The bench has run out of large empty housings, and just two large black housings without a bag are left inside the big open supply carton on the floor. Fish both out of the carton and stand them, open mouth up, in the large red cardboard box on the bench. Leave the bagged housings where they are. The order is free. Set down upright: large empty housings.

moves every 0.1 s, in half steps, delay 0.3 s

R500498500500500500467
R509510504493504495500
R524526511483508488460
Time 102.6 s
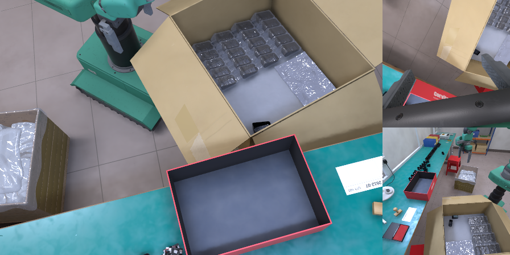C565 R452670391500600500552500585110e422590441

R537540521475512482460
R550552525470516478460
R558560528471518476479
R563570537481520478500
R566582544495522482500
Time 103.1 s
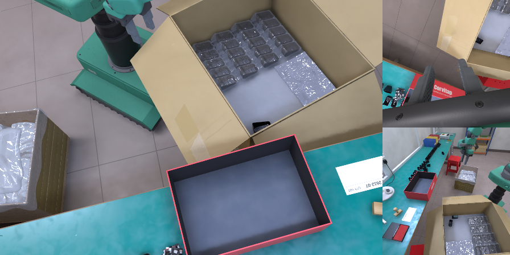C565 R460679394510598484559507580029e420590450

R572588549502524486500
R572586549506524487500
R572590549510522487500
R570588549510522487500
R573584548508522486500
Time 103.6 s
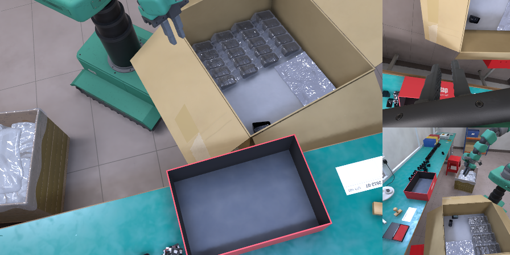C565 R477701406519595475575502566018e435598457

R571586551508522488500
R571588551510524487500
R571588551510524487500
R570590549510522487500
R572588549508522488500
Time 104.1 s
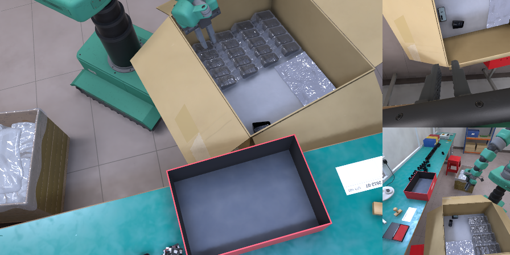C565 R494723418523595479586491550018e450610458

R569586551508524488500
R568584550508522488500
R555570540508518488500
R540550529506514492500
R520522515
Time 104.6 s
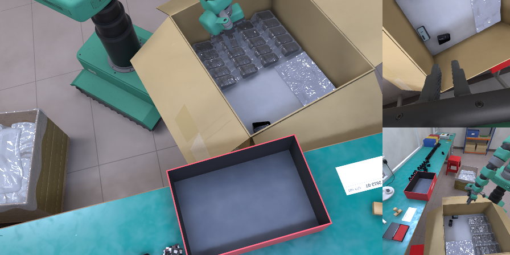C565 R514749432528594481594478527018e474633462

R508506506
hold
hold
hold
hold
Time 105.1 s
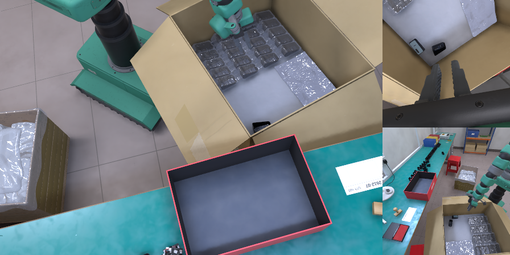C565 R520756436530594482594474521018e478639463

hold
R499496502
hold
hold
hold
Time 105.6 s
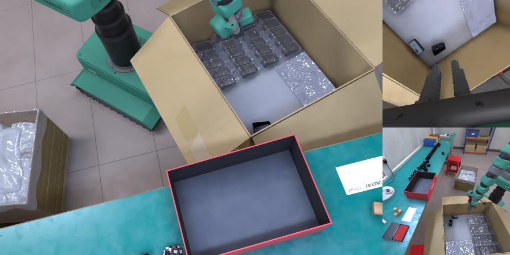C565 R520756436530594482594474521018e478639463

R504522495496502500500
R509546489490502502500
R510556487488502503500
R510550487488502503500
R510550487488504503500
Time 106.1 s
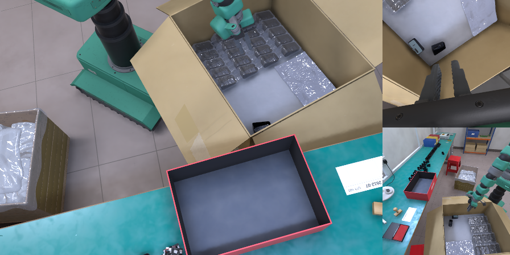C565 R521761435529593479595475521018e482644464

R510550487488504501500
R508542488488502501500
R506530492
R508520492494500499500
R506518492494502499500e490538522
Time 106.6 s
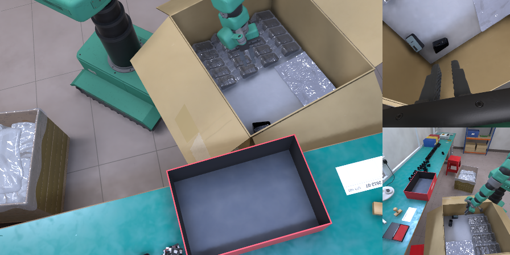C565 R523775431525591468596481521018e490659472

R504520495496502500500e482540516
R506520496496500500500e478540506
R502522496496500500500e477538497
R503524497496502500500e489532491
R502524495497502501500e500524485
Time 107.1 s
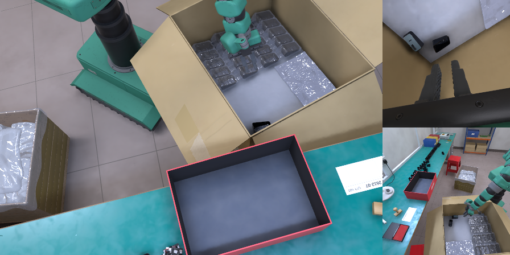C565 R525780430524590464596482521018e488668477

R506522496497500501500e502522486
R505522493496500500500e499528482
R506532487491502500500e497540477
R505544483490504502500e497552468
R509548484488502501500e493562466
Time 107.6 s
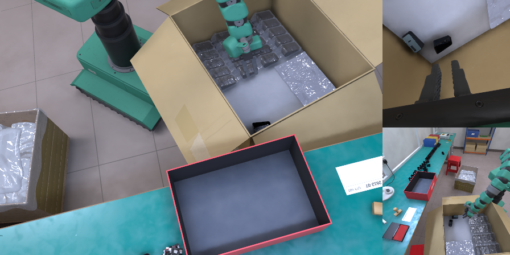C565 R526787429523589460597485521018e485676475

R508544482488502501500e492560468
R505548474487504501500e496568465
R502558466484506502500e505580465
R496566459484508502500e508586466
R494572445482510501500
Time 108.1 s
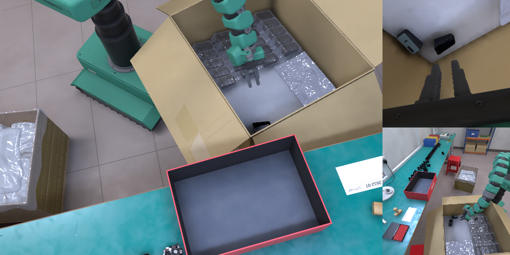C565 R528801424519585450598489519018e485693465

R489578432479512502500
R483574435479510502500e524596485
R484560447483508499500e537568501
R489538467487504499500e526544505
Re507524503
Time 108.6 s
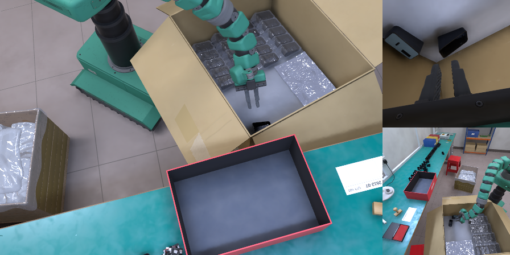C565 R527819411513577438599493512018e485714456

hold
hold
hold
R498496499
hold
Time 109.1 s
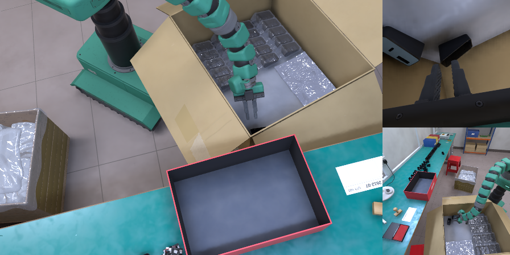C565 R526826406512573433599493510018e490724456

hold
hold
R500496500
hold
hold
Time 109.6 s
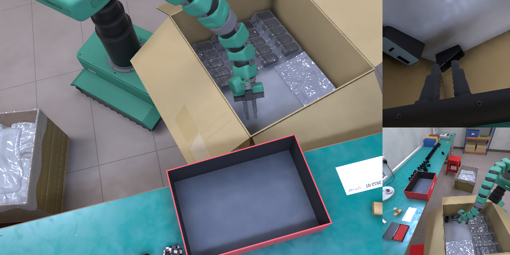C565 R526826406512573433599493510018e490724456

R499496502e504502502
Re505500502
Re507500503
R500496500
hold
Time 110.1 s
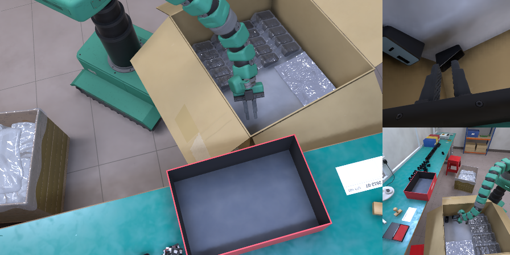C565 R526825406512573433599493510018e490723456

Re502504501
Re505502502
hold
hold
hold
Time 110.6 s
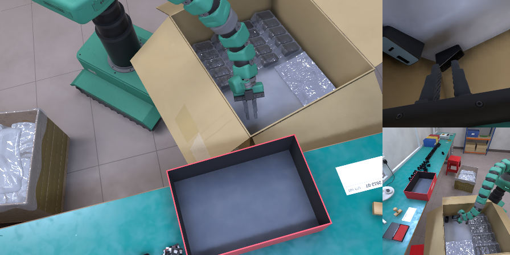C565 R526826406512573433599493510018e491723457

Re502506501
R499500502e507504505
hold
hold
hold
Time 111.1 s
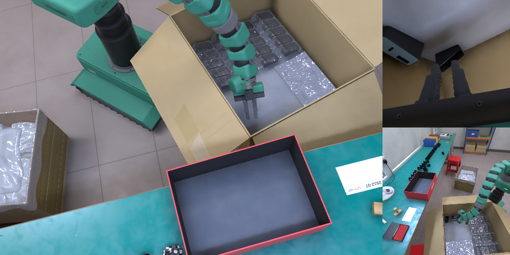C565 R525826406512573433599493510018e491723458

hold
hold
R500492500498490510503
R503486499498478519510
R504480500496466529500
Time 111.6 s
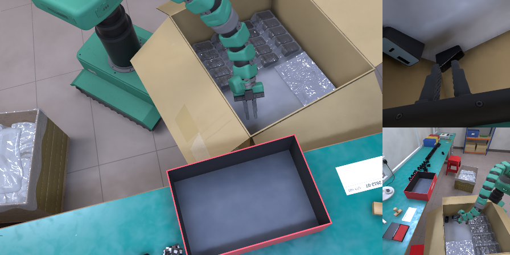C565 R526826406512573433599493510018e492723458

R501476498495456537508
R503476503494450543500
R504476502494452543507
R506474501493452541500
R503474499493452541507
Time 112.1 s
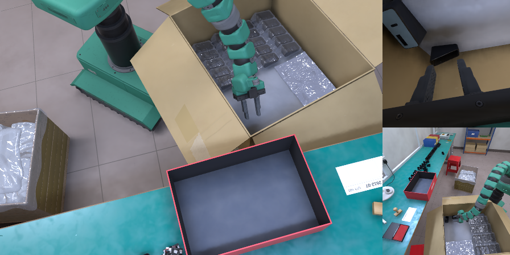C565 R526821405514573434588521542036e494717459

R502476501495452541500
R502476501494450543507
R503474499495452541500
R504472500495450541507
R504474502495450541500
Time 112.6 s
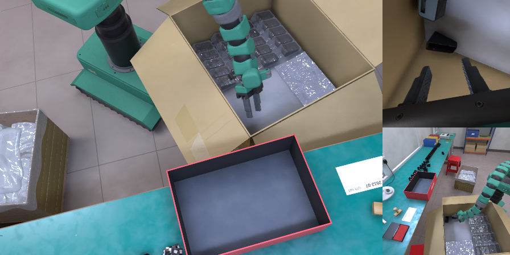C565 R527815406516575435547552571057e496710460

R502476501494452543508
R502478501494452543500
R500476500493450541507
R501478498493450541500
R503480497495452541507
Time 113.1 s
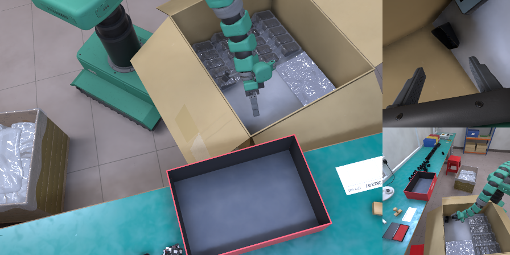C565 R529810406516577438494563577072e498704460

R503488493495450541500
R500496489493450541500
R500508485493450541500
R502516481493448541500
R499528473494448539500
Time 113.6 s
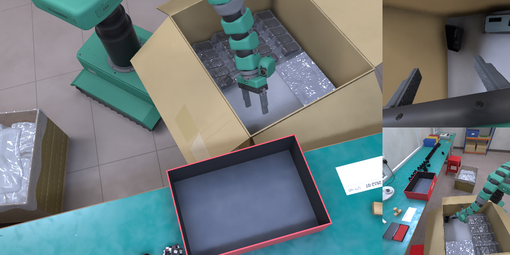C565 R529806404515579440434553553086e498699458

R500536471495448537500
R499544467494446539500
R497550463494446539500
R498552460493446536500
R499552462494448534500
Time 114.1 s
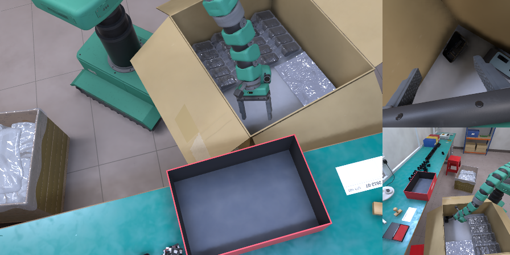C565 R529815397514581442404524510086e497708452

R499544469496458529500
R499530478496468520500
R499516488498482510500
hold
hold
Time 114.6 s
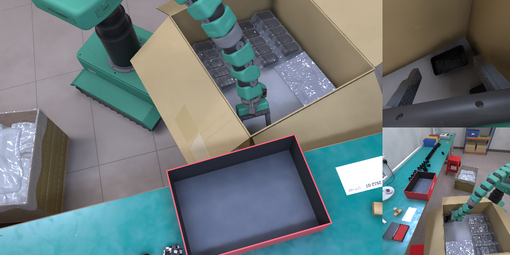C565 R529828389514582444405495470086e494723445

hold
R503510499
R503524499500498500500
R500532500
R498532499
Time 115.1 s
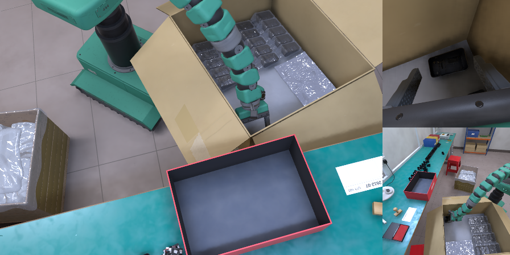C565 R529829388515582444406494467086e493723445

R501528492
R504520486
R501516487
R500514491
R501506492
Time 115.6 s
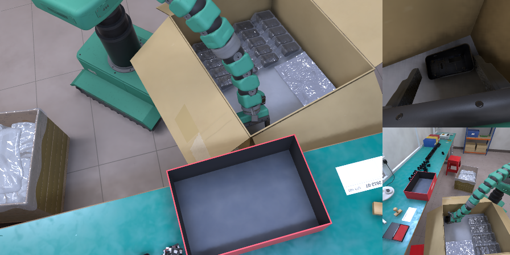C565 R530837387515582445406494466086e491734444

R502502495
hold
R498498499
R498496499498500499472
hold
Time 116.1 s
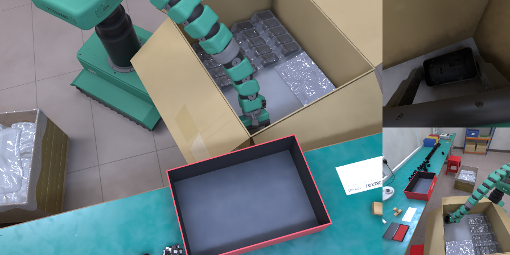C565 R531840385515582445406494466086e490738443

hold
hold
R499496502
R499486502
R499474502
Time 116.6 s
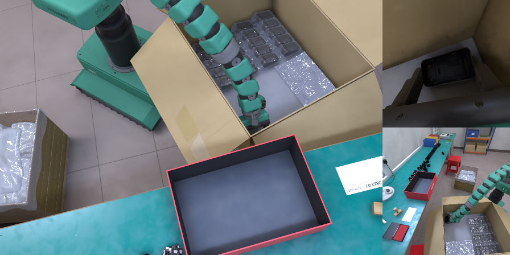C565 R530840385515582444406494466074e490738443

R500458504
R498450504
R495458507
R498466504502500501500
R499480502
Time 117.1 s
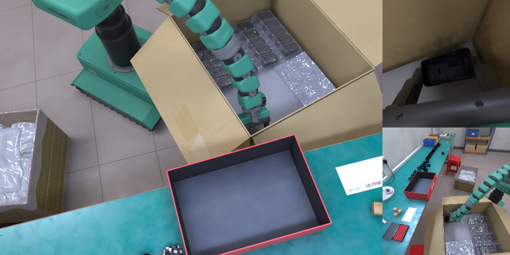C565 R530833386516581444406495466074e492730444

hold
hold
hold
R504486519500504500500
R509478543500510500500
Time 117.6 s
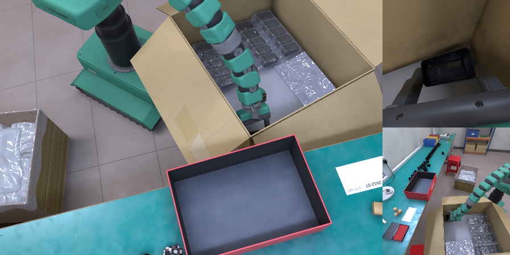C565 R530829386515582445406494466074e493725444

R516478568499516502500
R520488583499520502500
R523514587499522502500
R521542577499520502500
R515550555497514501500
R507546534498508499500
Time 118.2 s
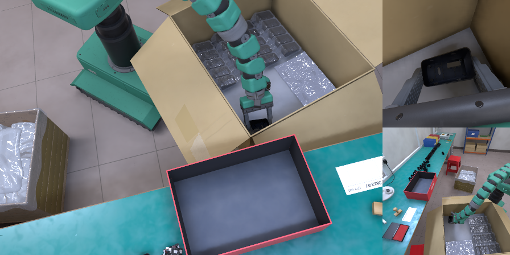C565 R533826401508582443403494477074e501722457

R505528513
R498518504500500500500
R498512499
R501508498
hold
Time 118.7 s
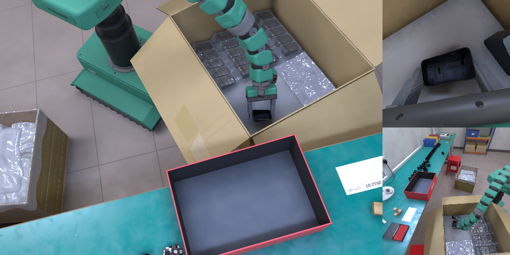C565 R536837411502582442401493487074e502734464

R500496500
hold
hold
hold
hold
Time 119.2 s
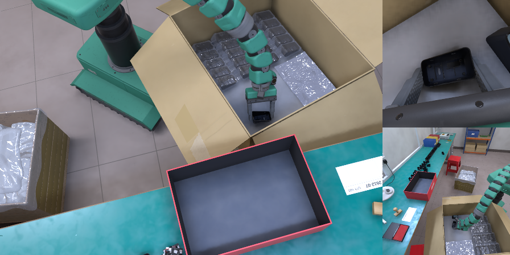C565 R535840411502582442401493486074e502736464

R500498500500500500516
hold
hold
hold
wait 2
R499488502
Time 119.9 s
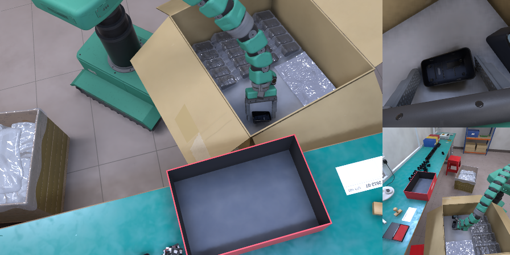C565 R536840411502582442401493486090e502737464

R499476506
R501462512499502497500
R499452517500504496500
R495448522502514490490
R498446519503530477500
R496456520503544469478
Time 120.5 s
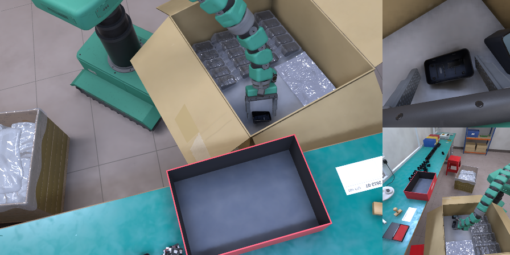C565 R536834413503581442401494487090e503728466

R497456516502552461500
R493460516503556460489
R493462516503556460500
R495460515503556458489
R495462517503558458500
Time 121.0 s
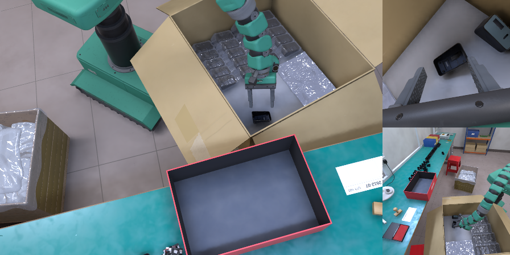C565 R535822418505582442404520520057e505714469

R495464515503558458488
R496468514503556458500
R493476510505556459489
R492484512505556459500
R492488508503556458495
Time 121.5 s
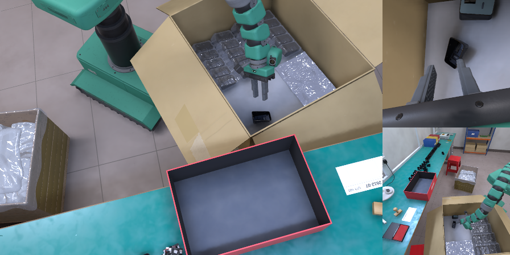C565 R534812421507581442441550563034e504703472

R492492503503554458500
R493498501505554459500
R494504499506556457500
R493510497506556457500
R491516496505554459500
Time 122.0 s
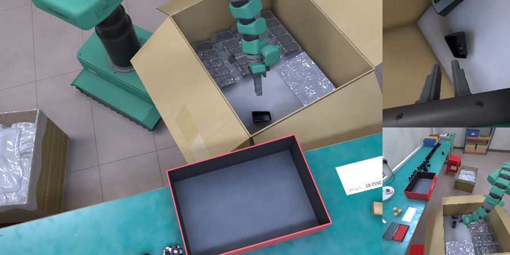C565 R532809423509581442501558581018e502701473

R490524493505552459500
R488530492506554457500
R487532490506554457500e479536478
R488532488506554457500e471540476
R487532485506554457500e467542470
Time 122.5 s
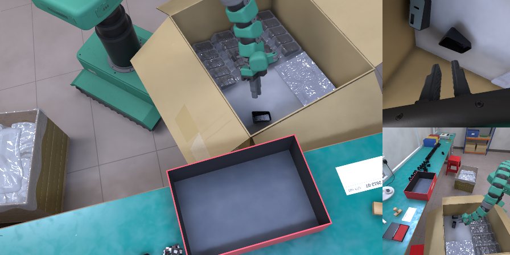C565 R530814422510581442561541568018e498707469

R488534488506554457500e462548472
R491530491504546462500
R491520491505536469500
R493512495503524479500
hold
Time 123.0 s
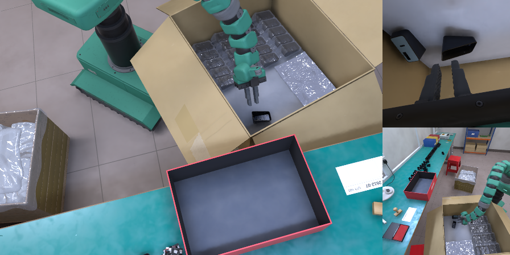C565 R527823419512580441594510532018e492716463

hold
hold
hold
hold
R500504491
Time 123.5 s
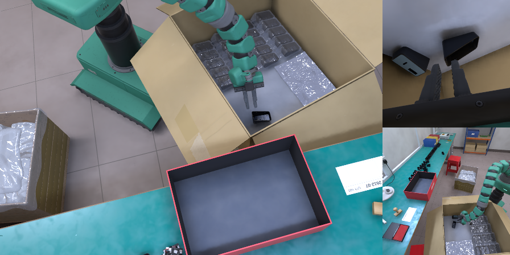C565 R526826418513579441599494514018e487721460

R500508480
R501508474
R502506477
R503512479
R504516482e508518488
R505514485
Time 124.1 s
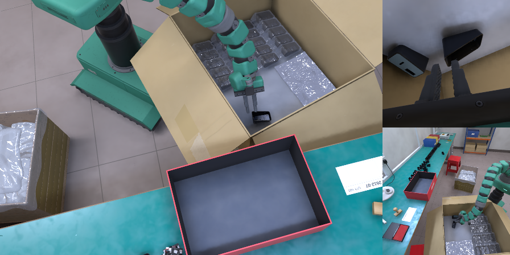C565 R526829413512580441599495514018e486724456

R503508488
R500504491e508506497
R501502498
R501498498
R500498500
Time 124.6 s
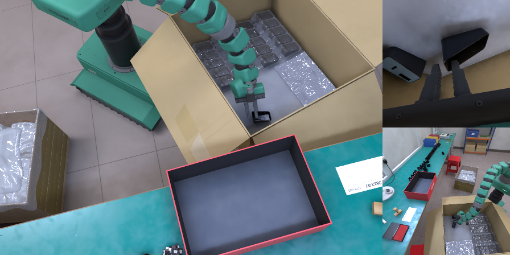C565 R527833409513580441599495514018e487728454

R500496500500500500482
hold
hold
hold
R500494500
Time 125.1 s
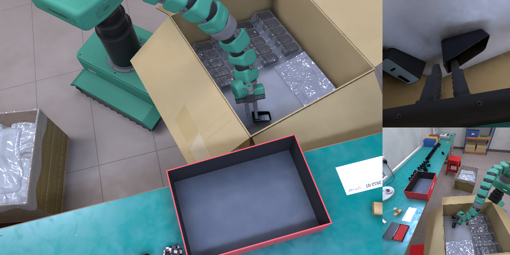C565 R527833409513580441599495514004e488728454

R499486502
R499474502
R498460504
R497454507
R495458507
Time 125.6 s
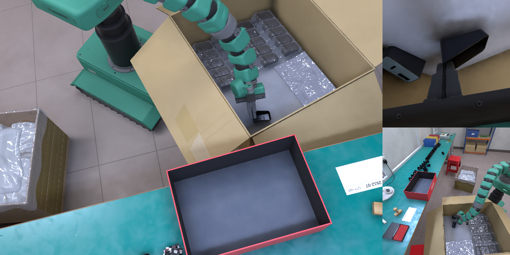C565 R527831409513580441599494514003e489725455

R498468504
R501482503
hold
hold
hold
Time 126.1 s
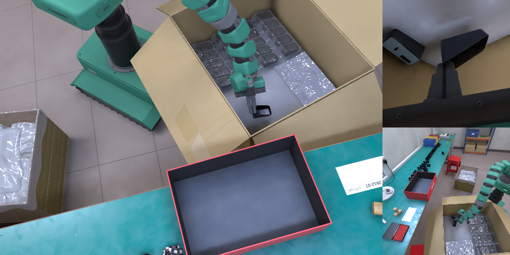C565 R527822410513580441599495514003e490716457

R500492500
R500478500e500482500
R499462502e500466500
R500452500e498458499
R500454500e498458499
R500462500
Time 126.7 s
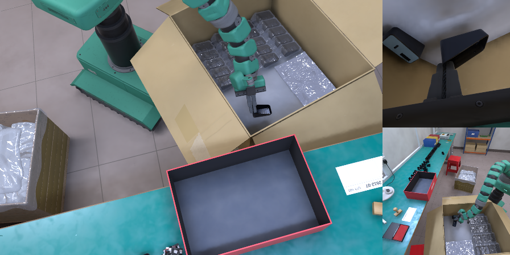C565 R527819410513580441599495514003e490712458

R499478502
hold
hold
hold
R498472504505496498500
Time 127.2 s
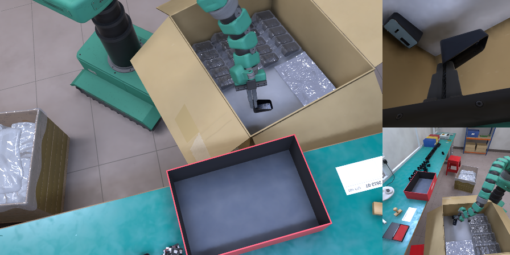C565 R527811410513580441599494514003e490705458

R498446505511490496500
R492424508515486496500e488410501
R494414508519484496500e487398501
R492412508521482498500
R497422503519486497500
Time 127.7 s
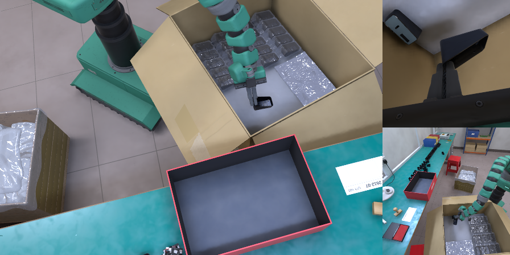C565 R527804411517582445598492519003e489693459

R494432504514488498500
R494434504512488497500
R489442500511490500500
R489450495508492501500
R485456494508494501500
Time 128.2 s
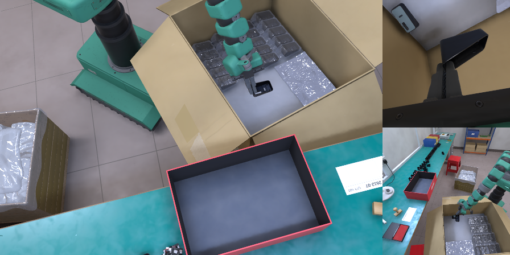C565 R525783412527588461594485530003e487669457

R486454492506494501500e465454460
R483452488506494501500e457456459
R476442476504494502500e443454455
R470438469504494502500e433456453
R462434457501494503500
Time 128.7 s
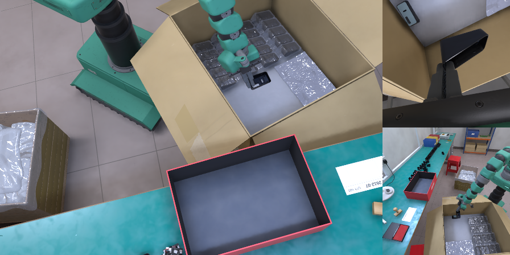C565 R522771411529590469592482536003e480655447

R450432441498496505500
R443426427495498507500
R439428420492500508500
R441432417490500509500
R437430415490500509500
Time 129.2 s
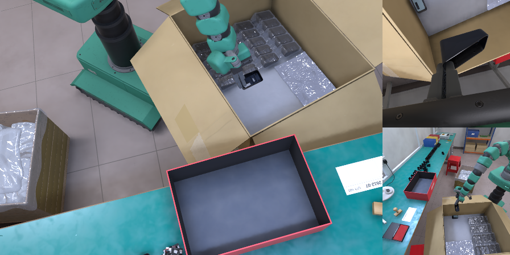C565 R513754399529591472590484540003e460644435

R439428416490500509500
R437428415490500509500
R439428416490500509500
R437428415490500509500
R437428415488500508500
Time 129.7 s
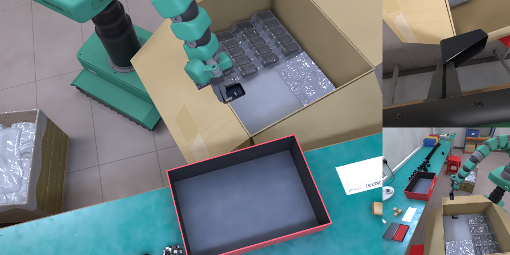C565 R498736377524591465590492542003e446635428

R439428416488500508500
R437426415488500508500
R439428416490500509500
R439426416488500508500
R439428416488502508500
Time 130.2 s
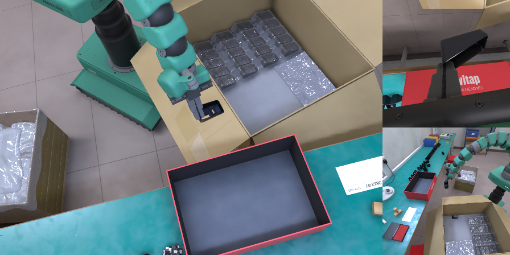C565 R484720358520589459590500544003e437630425

R446434426490502509500
R460450443492500508500
R476466465
R488482484495502502500
hold
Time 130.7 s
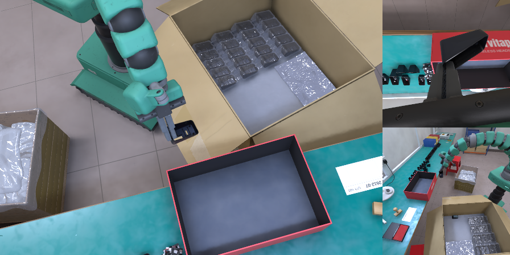C565 R469702335515586452589510545003e434628419

hold
hold
hold
hold
R496498500
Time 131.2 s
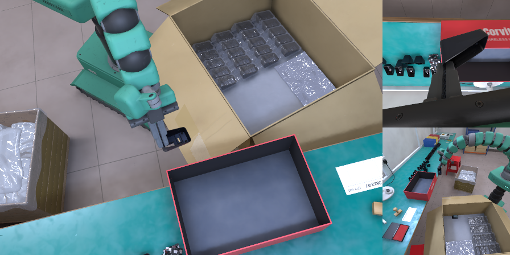C565 R467699331513585449589512544003e434627419

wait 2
R500496500
hold
R502496496
R512498483501502498500
R524502465500506496500
R535502446497510492500e547544464
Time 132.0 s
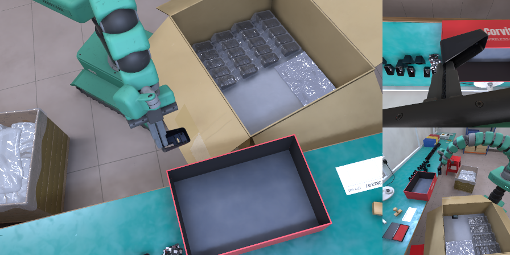C565 R466699331513585449589512544003e434627419

R544500434495510491500e543548451
R540506439497508492500e533554449
R535508450497506492500e519552456
R527506459497506492500e513552462
R525510463498506495500e510562463
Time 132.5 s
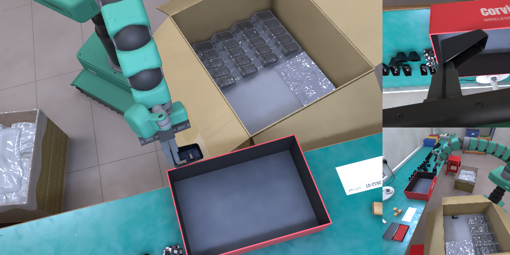C565 R475700319514585449592507538003e444636411

R518536473502504496500
R512560483
R505574493503502499500
R502580501505502502500
R500580500505500502500
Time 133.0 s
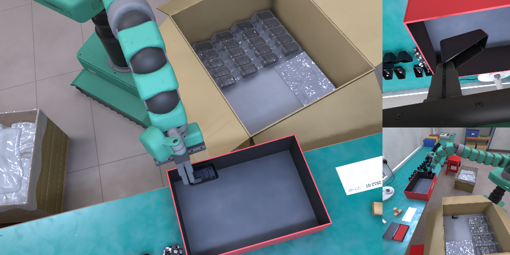C565 R481709310515585449594503533003e449657399

R500574500504500502500
R497556501
R499534502
R499512502
R499506502
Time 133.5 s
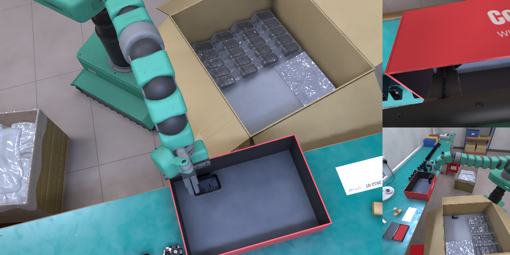C565 R482728310513587453594503533003e450669397

hold
hold
R500498500502500501512
hold
hold
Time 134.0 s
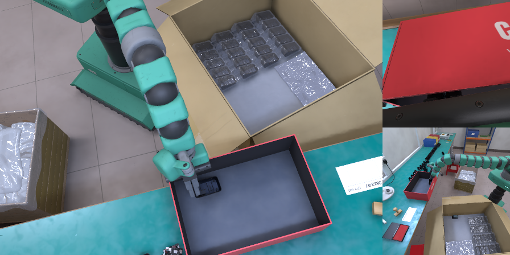C565 R482732310513587452594503533003e450670398

hold
hold
R499490502
R498480504
R497468507
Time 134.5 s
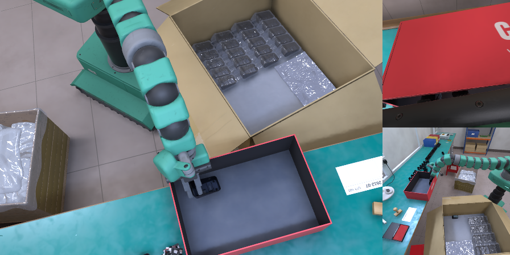C565 R482732310513587453594503533015e450673397

R496456509
R492442518e500440520
R485428528500500500500e495412531
R480420539e491404540
R475430546e489414545
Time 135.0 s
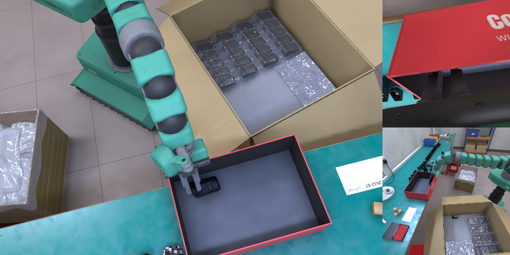C565 R481723312513587453594503533015e450662400

R474440554502500501504e485424548
R475450557501498503500e484438552
R479458563502494505500e479442552
R483466563502488505537e474452550
R495486566502474510500e470460537
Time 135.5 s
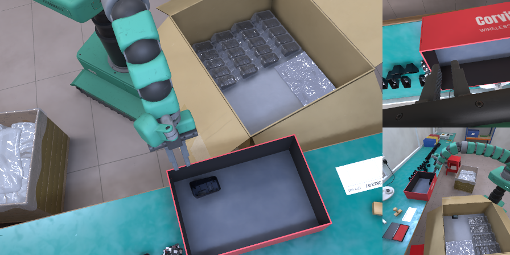C565 R475707325515587452594503534019e445639412

R513504565502456516540e472468523
R532520567502444521500e479470513
R541528566500442520500e489480510
R547534576499444517500
R555538583498448514500
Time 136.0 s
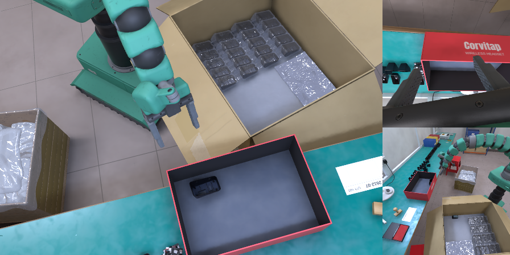C565 R477705342519588457579512561088e437628421

R560546592499450513500
R565544595496452509500
R563544594496456509500
R567544595495456511500
R566548597495454511500
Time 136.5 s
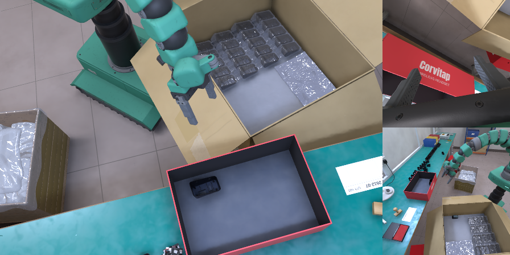C565 R492716365526590464540524588088e440625427

R567546595494454508500
R564548596496456509500
R565546595495456511500
R565548599495454511500
R565548599495454511500
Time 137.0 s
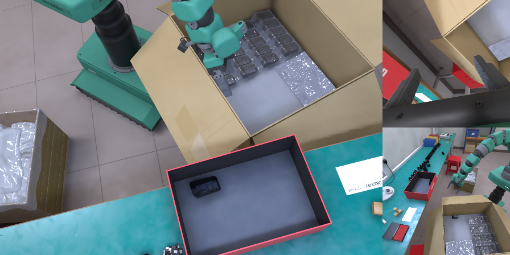C565 R510728392531590469499532595088e453627437

R555538579495464507500
R544528559496472505500
R523514532498484504500
R508504512
hold
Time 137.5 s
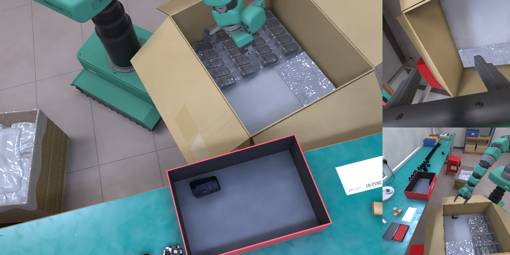C565 R524740415532591476464536586088e467633447

hold
R500500500
R500508500e495514496
R498520499e493526495
R498532499e498534499
R499540502e504542500
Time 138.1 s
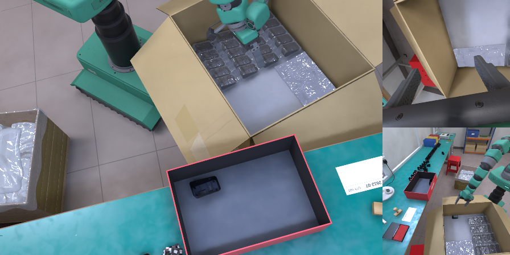C565 R525741416532592477461535585088e468635447

R499546502e503546499
R500538500e503540499
R500532500e502534501
R498528499e500532500
R497532501e500534500
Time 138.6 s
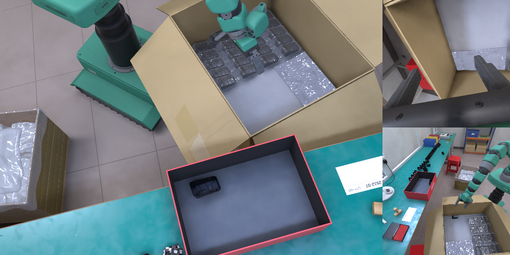C565 R525752416532592477462535585088e468646447

R497530501e498534499
R500530500e500534500
R500530500e500534500
R500532500e500534500
R499528502e500532500
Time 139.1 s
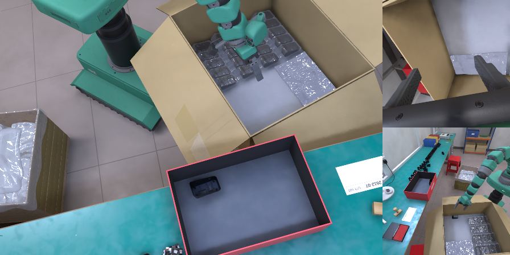C565 R525761416532592477462535585088e468654447

R499526502e499530502
R500528500e499532502
R498532499e500536500
R500536500e500540500
R500536500e500540500
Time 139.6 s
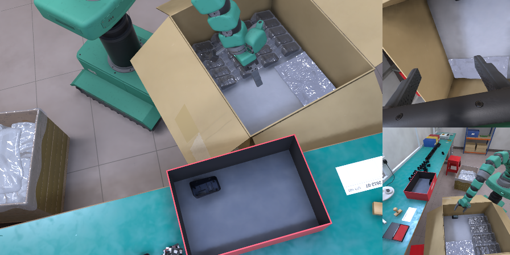C565 R525769416532592477461535585088e468663447

R500536500e500538500
R497528501e497532501
R497518501e495524502
Re496514500
hold
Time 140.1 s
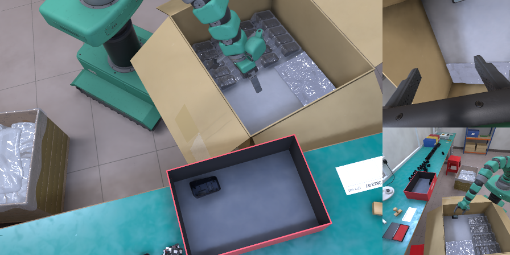C565 R525779416532592477461535585088e468673447

hold
R502498501
hold
R499506502498500504500
R497528507495500515500
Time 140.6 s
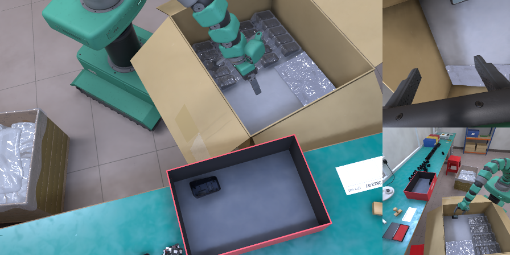C565 R525781416532592477461535585088e467675447

R492554512491502529500
R489578515485506544500
R486588516481508553500
R486588511481508553500
R479576502483508547500
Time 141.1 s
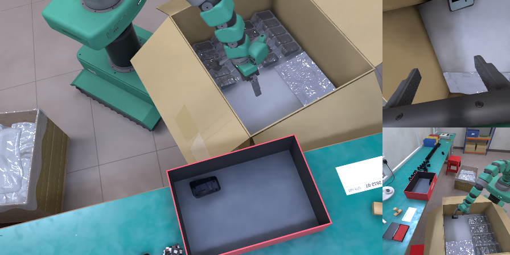C565 R525787417522594474458534584088e475678451

R479570493485510544500
R477564488485510539500
R477556483486510536500
R476548481487508534500
R476548481488508532500
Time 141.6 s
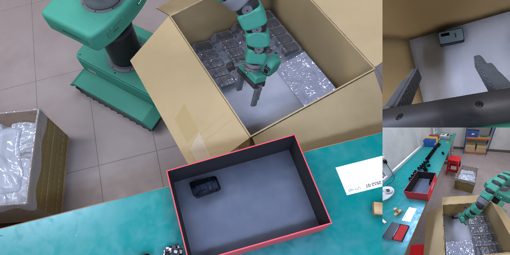C565 R519811418475588460451524584088e503709465

R478544481487508529500
R479538482489508526500
R481532483492506523500e501600492
R486520487494504515500
hold
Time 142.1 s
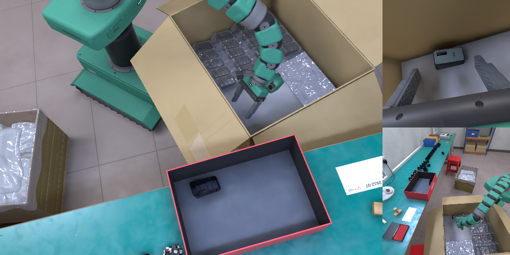C565 R515823413450574455452520585088e510732467

hold
R498496499
hold
R497508497
R494518493
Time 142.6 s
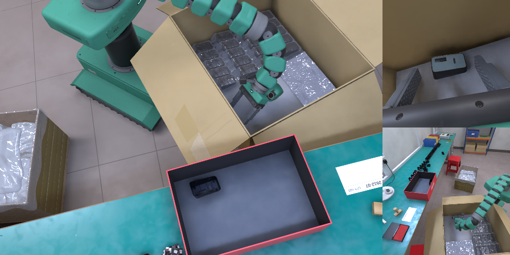C565 R512828410441566454453518586088e510746466

R493524490500498500500
R496522489500498500500
R491520490
R485518489
R483514488
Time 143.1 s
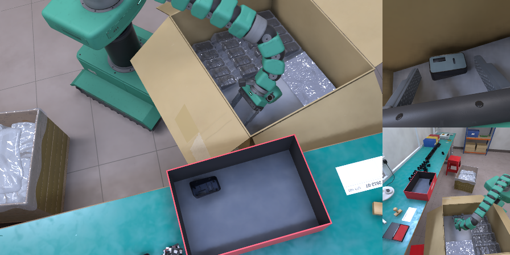C565 R511832409441566453452518586088e510750465

R487510490
R492504494
R495502498
hold
hold
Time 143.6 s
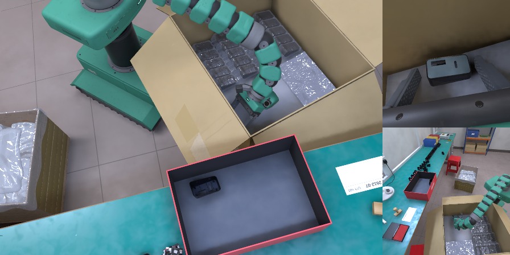C565 R508837406441566453452518586088e508755463

R500496500500500500470
hold
hold
hold
hold
hold
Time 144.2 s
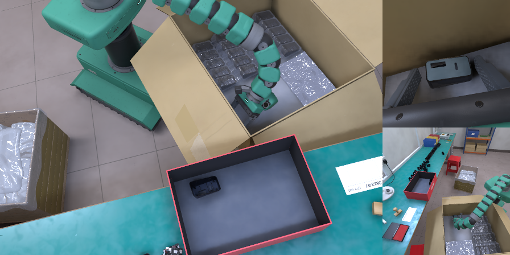C565 R508837406441566453452518586073e508755463

R499492502
R501482503
R503468503
R505456504
R505452504
R505458504
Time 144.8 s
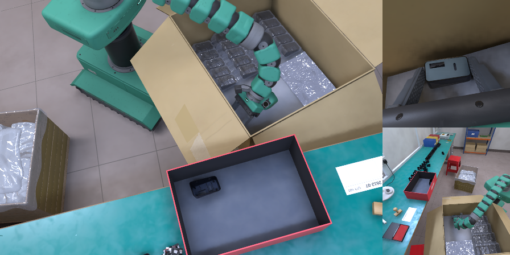C565 R508835406441566453452518586071e508751463

R501472503
R500486500
hold
hold
hold
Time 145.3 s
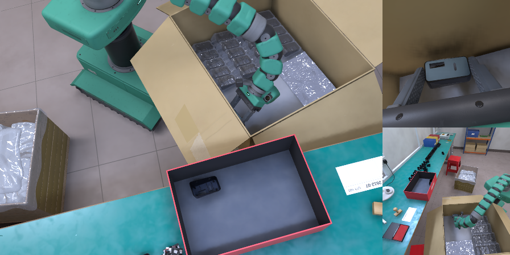C565 R509826407441566453452518586071e509743463

R512500512512494499500
R528502526528486497500
R544504539544478495500
R553508548553472493500
R551508547557468486500
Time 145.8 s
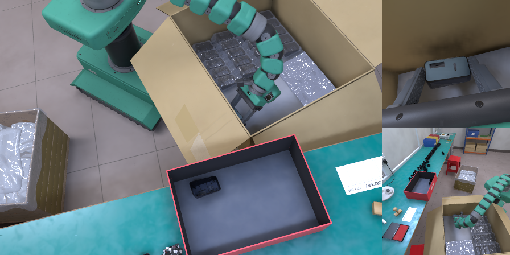C565 R512827409444570457448510585071e509741463

R545508542555466479500
R537504534554464472500
R533504530551464468500
R529502528550466465500
R530500526550466465500
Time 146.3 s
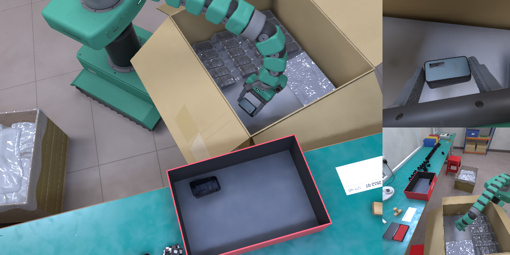C565 R523829420460589479427483566071e507734457

R526500529550464465500
R526500529550464465500
R525500528550466465500
R523502528547468468500
R517506521536474474500
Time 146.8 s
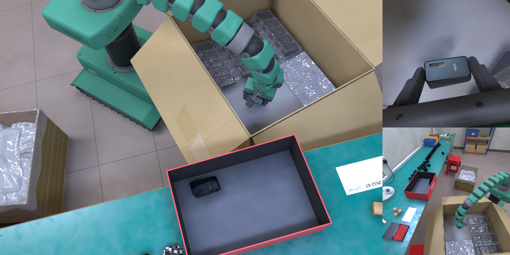C565 R530830428489598515406485529071e497726442

R511516514523484484500
R504520506512494492500
R500518504
R498514499
R501508498
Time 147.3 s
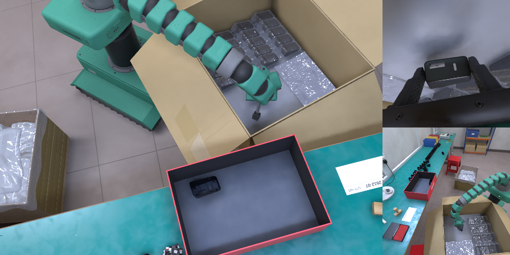C565 R535833433501589545400499504071e489743428

hold
R500500500
hold
hold
R500496500500500500519
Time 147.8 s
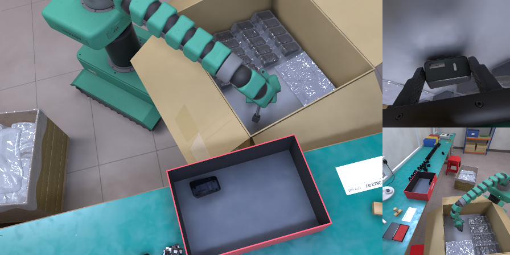C565 R535836434501589545400499505071e488746428

hold
hold
hold
R498496499
R499486497
R500470496
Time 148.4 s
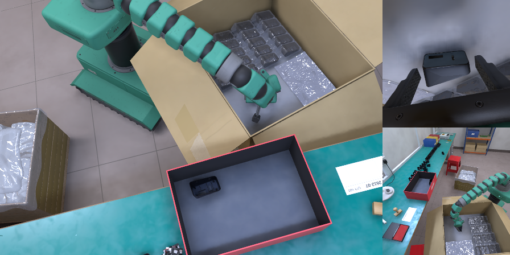C565 R535836433501589545400499505090e488746428

R500454491498500499500
R502442490495500502472
R507440499482502507500
R515442511465506511460
R519444517450508515464e541398590
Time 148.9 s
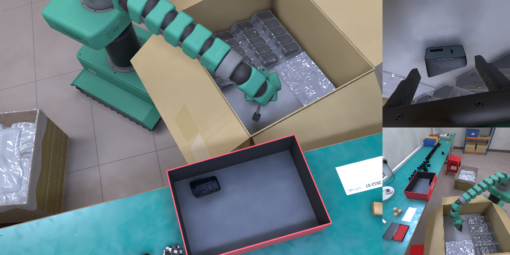C565 R535828431502590543400499505082e488737428

R522454519440508517476
R524478519436510515500
R525500522434510515500
R522528519435510513500
R525544518436510511500
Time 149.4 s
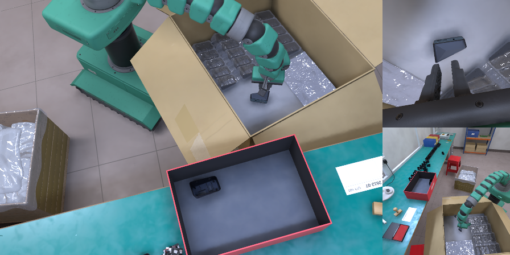C565 R540817434494600505401493513018e496717445

R521544516447508507500
R516534514459506504500
R506516507475504502500
hold
hold
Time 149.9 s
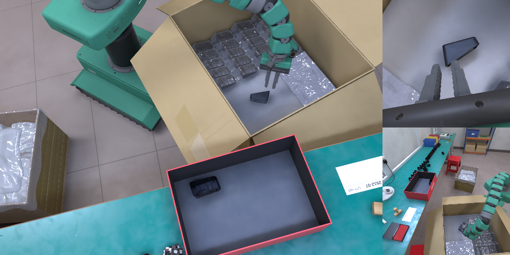C565 R545826439483587453403495526018e510730478

hold
hold
hold
R501498503
hold
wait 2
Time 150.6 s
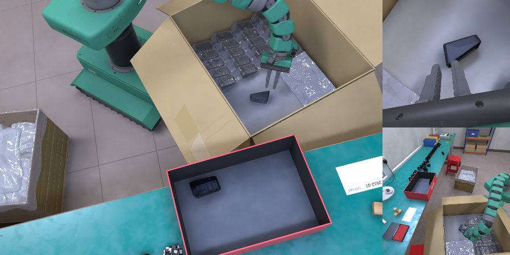C565 R546827439483585450404496526018e511733480

R501510503
R502524505
R501532507
R499530506
R496528498
R494522489
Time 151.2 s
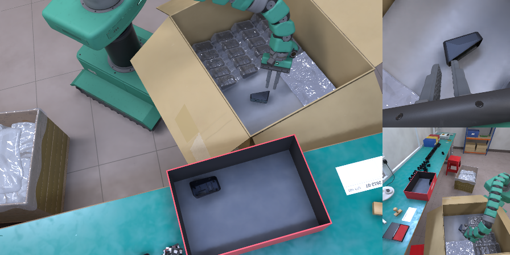C565 R546831440483585450404496526018e511738480

R494516489
R495512491
R496506494
R498504495
hold
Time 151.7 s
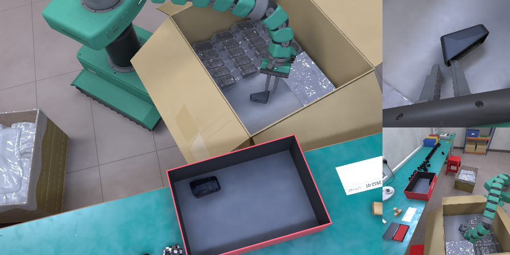C565 R546838439483585450404496526018e511743479

hold
R499496502500498500482
hold
hold
hold
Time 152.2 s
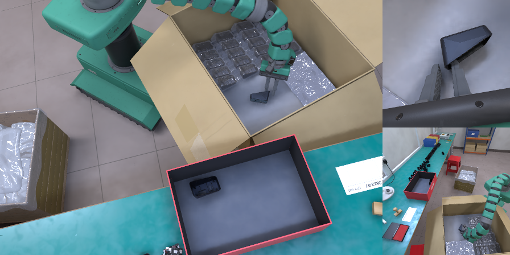C565 R546839438483585450404496526018e511744479

R500496500
R499486502
R501474503
R501460503
R503450503
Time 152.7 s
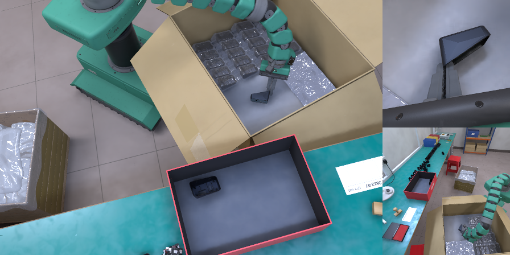C565 R545839438483585450403496526003e511744479

R503454503
R502468505
R501482503
hold
R500496500
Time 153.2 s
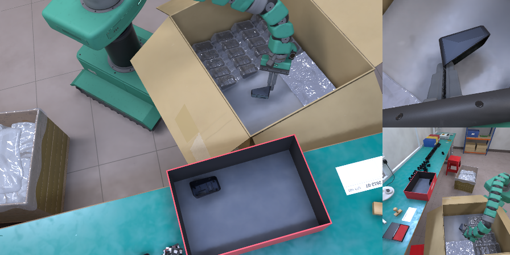C565 R546830439483585449403496525003e511735480

hold
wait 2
R500494500
R500484500e498492499
R499472502
R499460502e499466502
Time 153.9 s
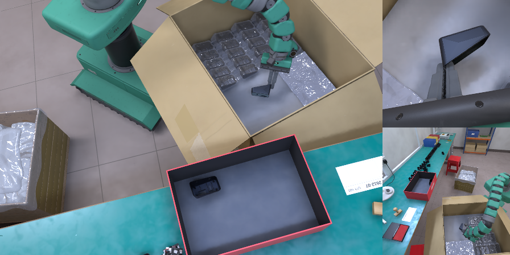C565 R546828439483585450403496526003e511733480

R498452499e499458502
R499442497e500450500
R498448499e501452503
R499450502e499456502
R499454502e499458502
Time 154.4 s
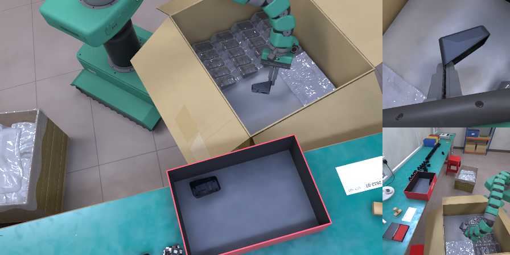C565 R546819439483585449403496526003e510723480

R500452500e500456500
R498450499e501456503
R499450502e501454503
R499450502e499456502
R500450500e499456502
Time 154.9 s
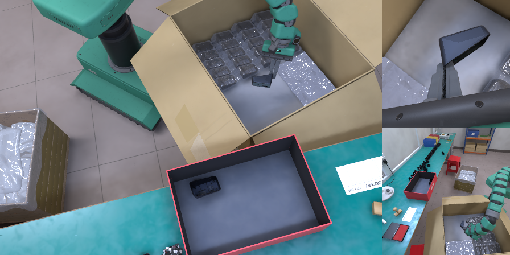C565 R546806439483585449403496526003e510710480

R498452499e500456500
R498450499e499456502
R500454500e500458500
R500462500e500468500
R499472502
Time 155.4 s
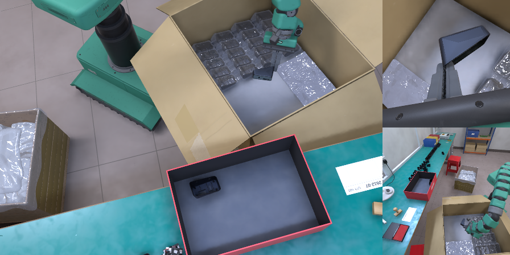C565 R546795439483585449403496526003e510700480

hold
hold
hold
hold
hold
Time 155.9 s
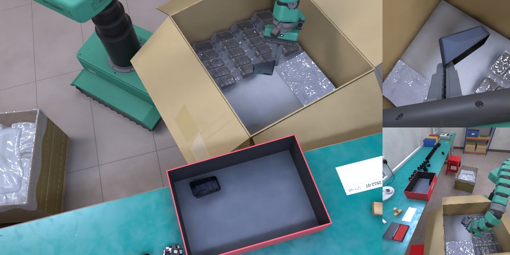C565 R546787439483585449403496525003e510692480

R489480486502510490500
R475462472504522480500
R464448458510530474500
R463444455512534468500
R457436450514538464500
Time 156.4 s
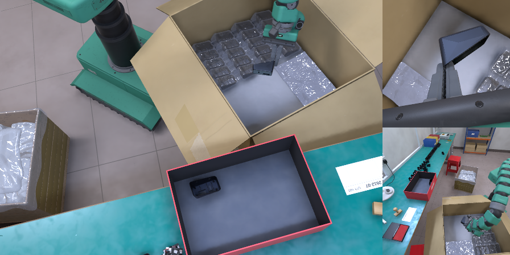C565 R543784436486586452405503533003e508686477

R453428444514542463500
R450424436514546458500
R449422433514548458500
R448420431513548460500
R447420426512550459500
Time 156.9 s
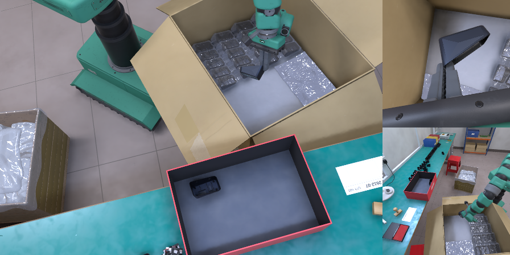C565 R532767421503594466429526565003e496659464

R445420423511552461500
R443426422509550465500
R445424417506550468500
R441430415506552472500
R440430414505554474500
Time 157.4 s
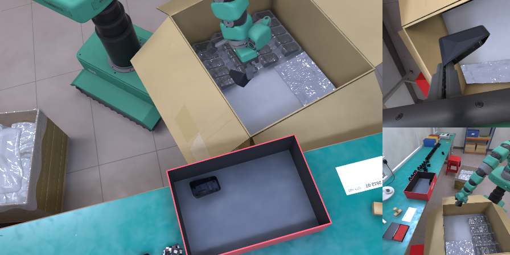C565 R519747402523593471478535591003e474638446

R440430412504552476500
R439434410503552479500
R439440410504554482500
R438438407504554482500
R438436407501554483500
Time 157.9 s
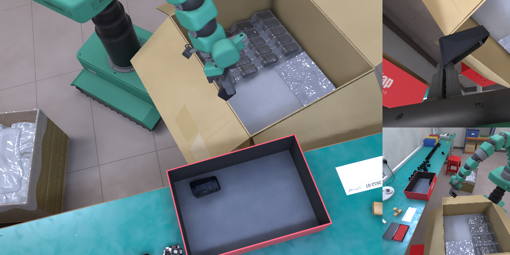C565 R504729378529588463531528591003e456628435

R438436407501554483500
R439438412501554483500
R438438407501554483500
R437440411503554484500
R441442415501552483500
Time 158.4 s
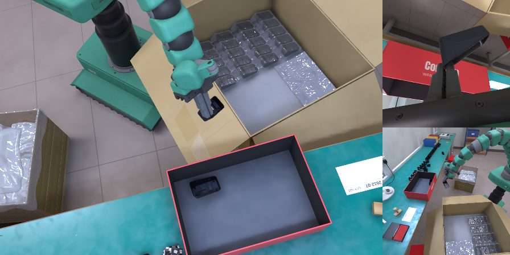C565 R488713352522585453575516564003e447623427

R451450432499540487500
R466466454500528491500
R484482477500514496500
hold
R500496500
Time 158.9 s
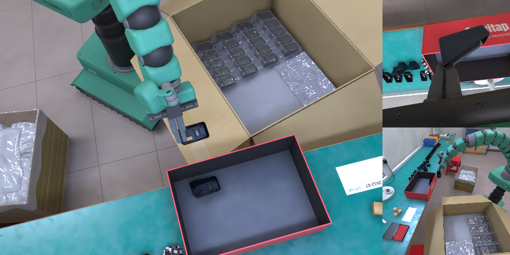C565 R475700332512585448595504529003e441624418

hold
hold
R507498484495500498500
R517498462491500496500
R527500435487500494500
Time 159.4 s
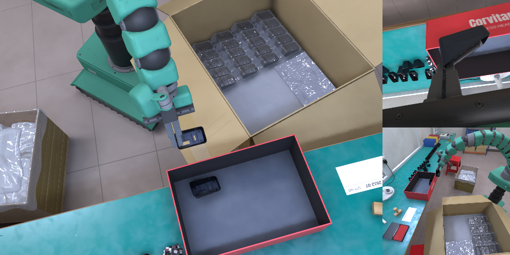C565 R475700331512585448596504528003e441624417

R534500419484498493500
R537502411482498492500
R539500412478498490500
R533508421480498491500
R527518433484498493500e516592463
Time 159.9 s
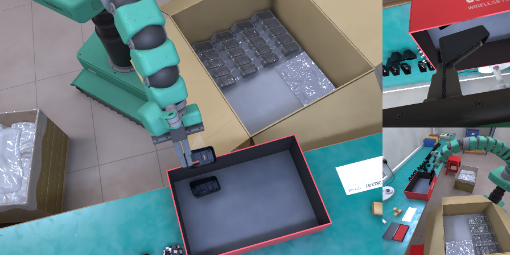C565 R483700315515579440596502528003e443639406

R521536448487498494500e518588473
R513552466491500496500e512576483
R505564478e507558490
R503576488e504544495
R501576494e503540497
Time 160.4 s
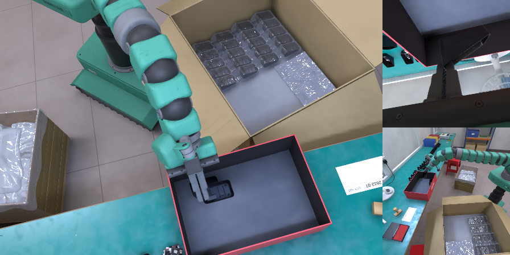C565 R490708299521571432596500529003e447664397

R499576497498500499500e498542495
R501560498e499538497
R500532500
R499516502
R497508501
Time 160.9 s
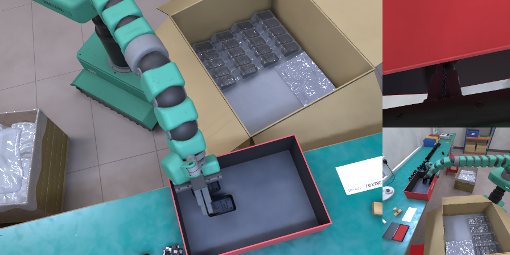C565 R490727297520570431596500528003e448674395

hold
hold
hold
hold
R500498500500500500512
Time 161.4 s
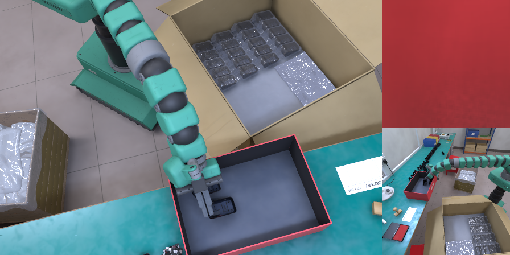C565 R490731297521570431596500529003e448677395

hold
hold
hold
R499494502
R498488504
R498480505
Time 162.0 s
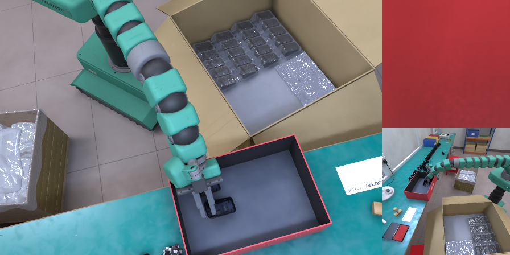C565 R491731297521570431596500529015e448678395

R496472509
R494462513
R492440518
R488428527502500501506
R484420537504500502500
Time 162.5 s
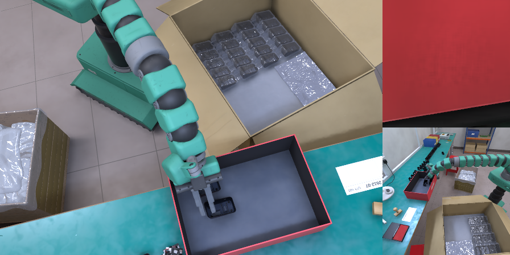C565 R490728298521569431596500529015e448672396

R479418548511498500524
R475420561519498502500
R470424572525498502540
R469426580530498502540
R467426579532498501540
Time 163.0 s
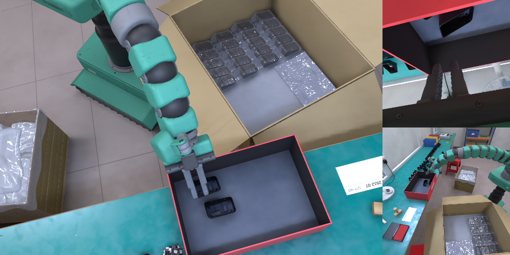C565 R486708308521572434596499529015e443643404

R474438567528496501500
R481454548522498501500
R490476528
hold
hold
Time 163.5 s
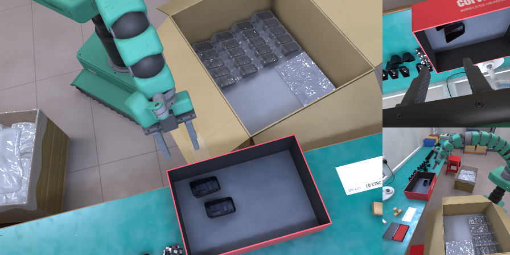C565 R478692325521584450595494530062e437625412

R499496497502498501500
R498496499
hold
hold
R499498502
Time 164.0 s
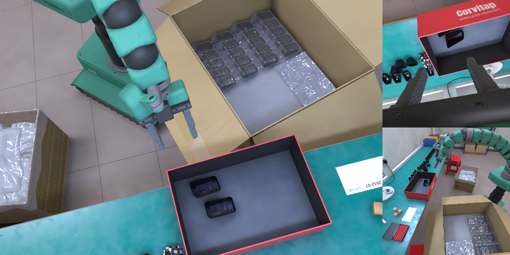C565 R477689329521587455595493530066e436622412

hold
hold
hold
hold
hold
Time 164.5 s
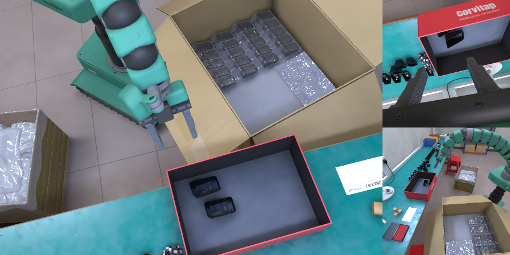C565 R477689329521587456595493531066e436623412

hold
hold
hold
hold
hold
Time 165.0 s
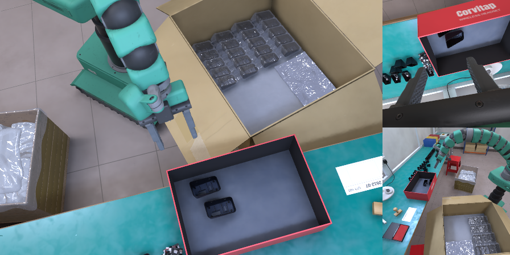C565 R477689329521587456595493531066e436623412

done
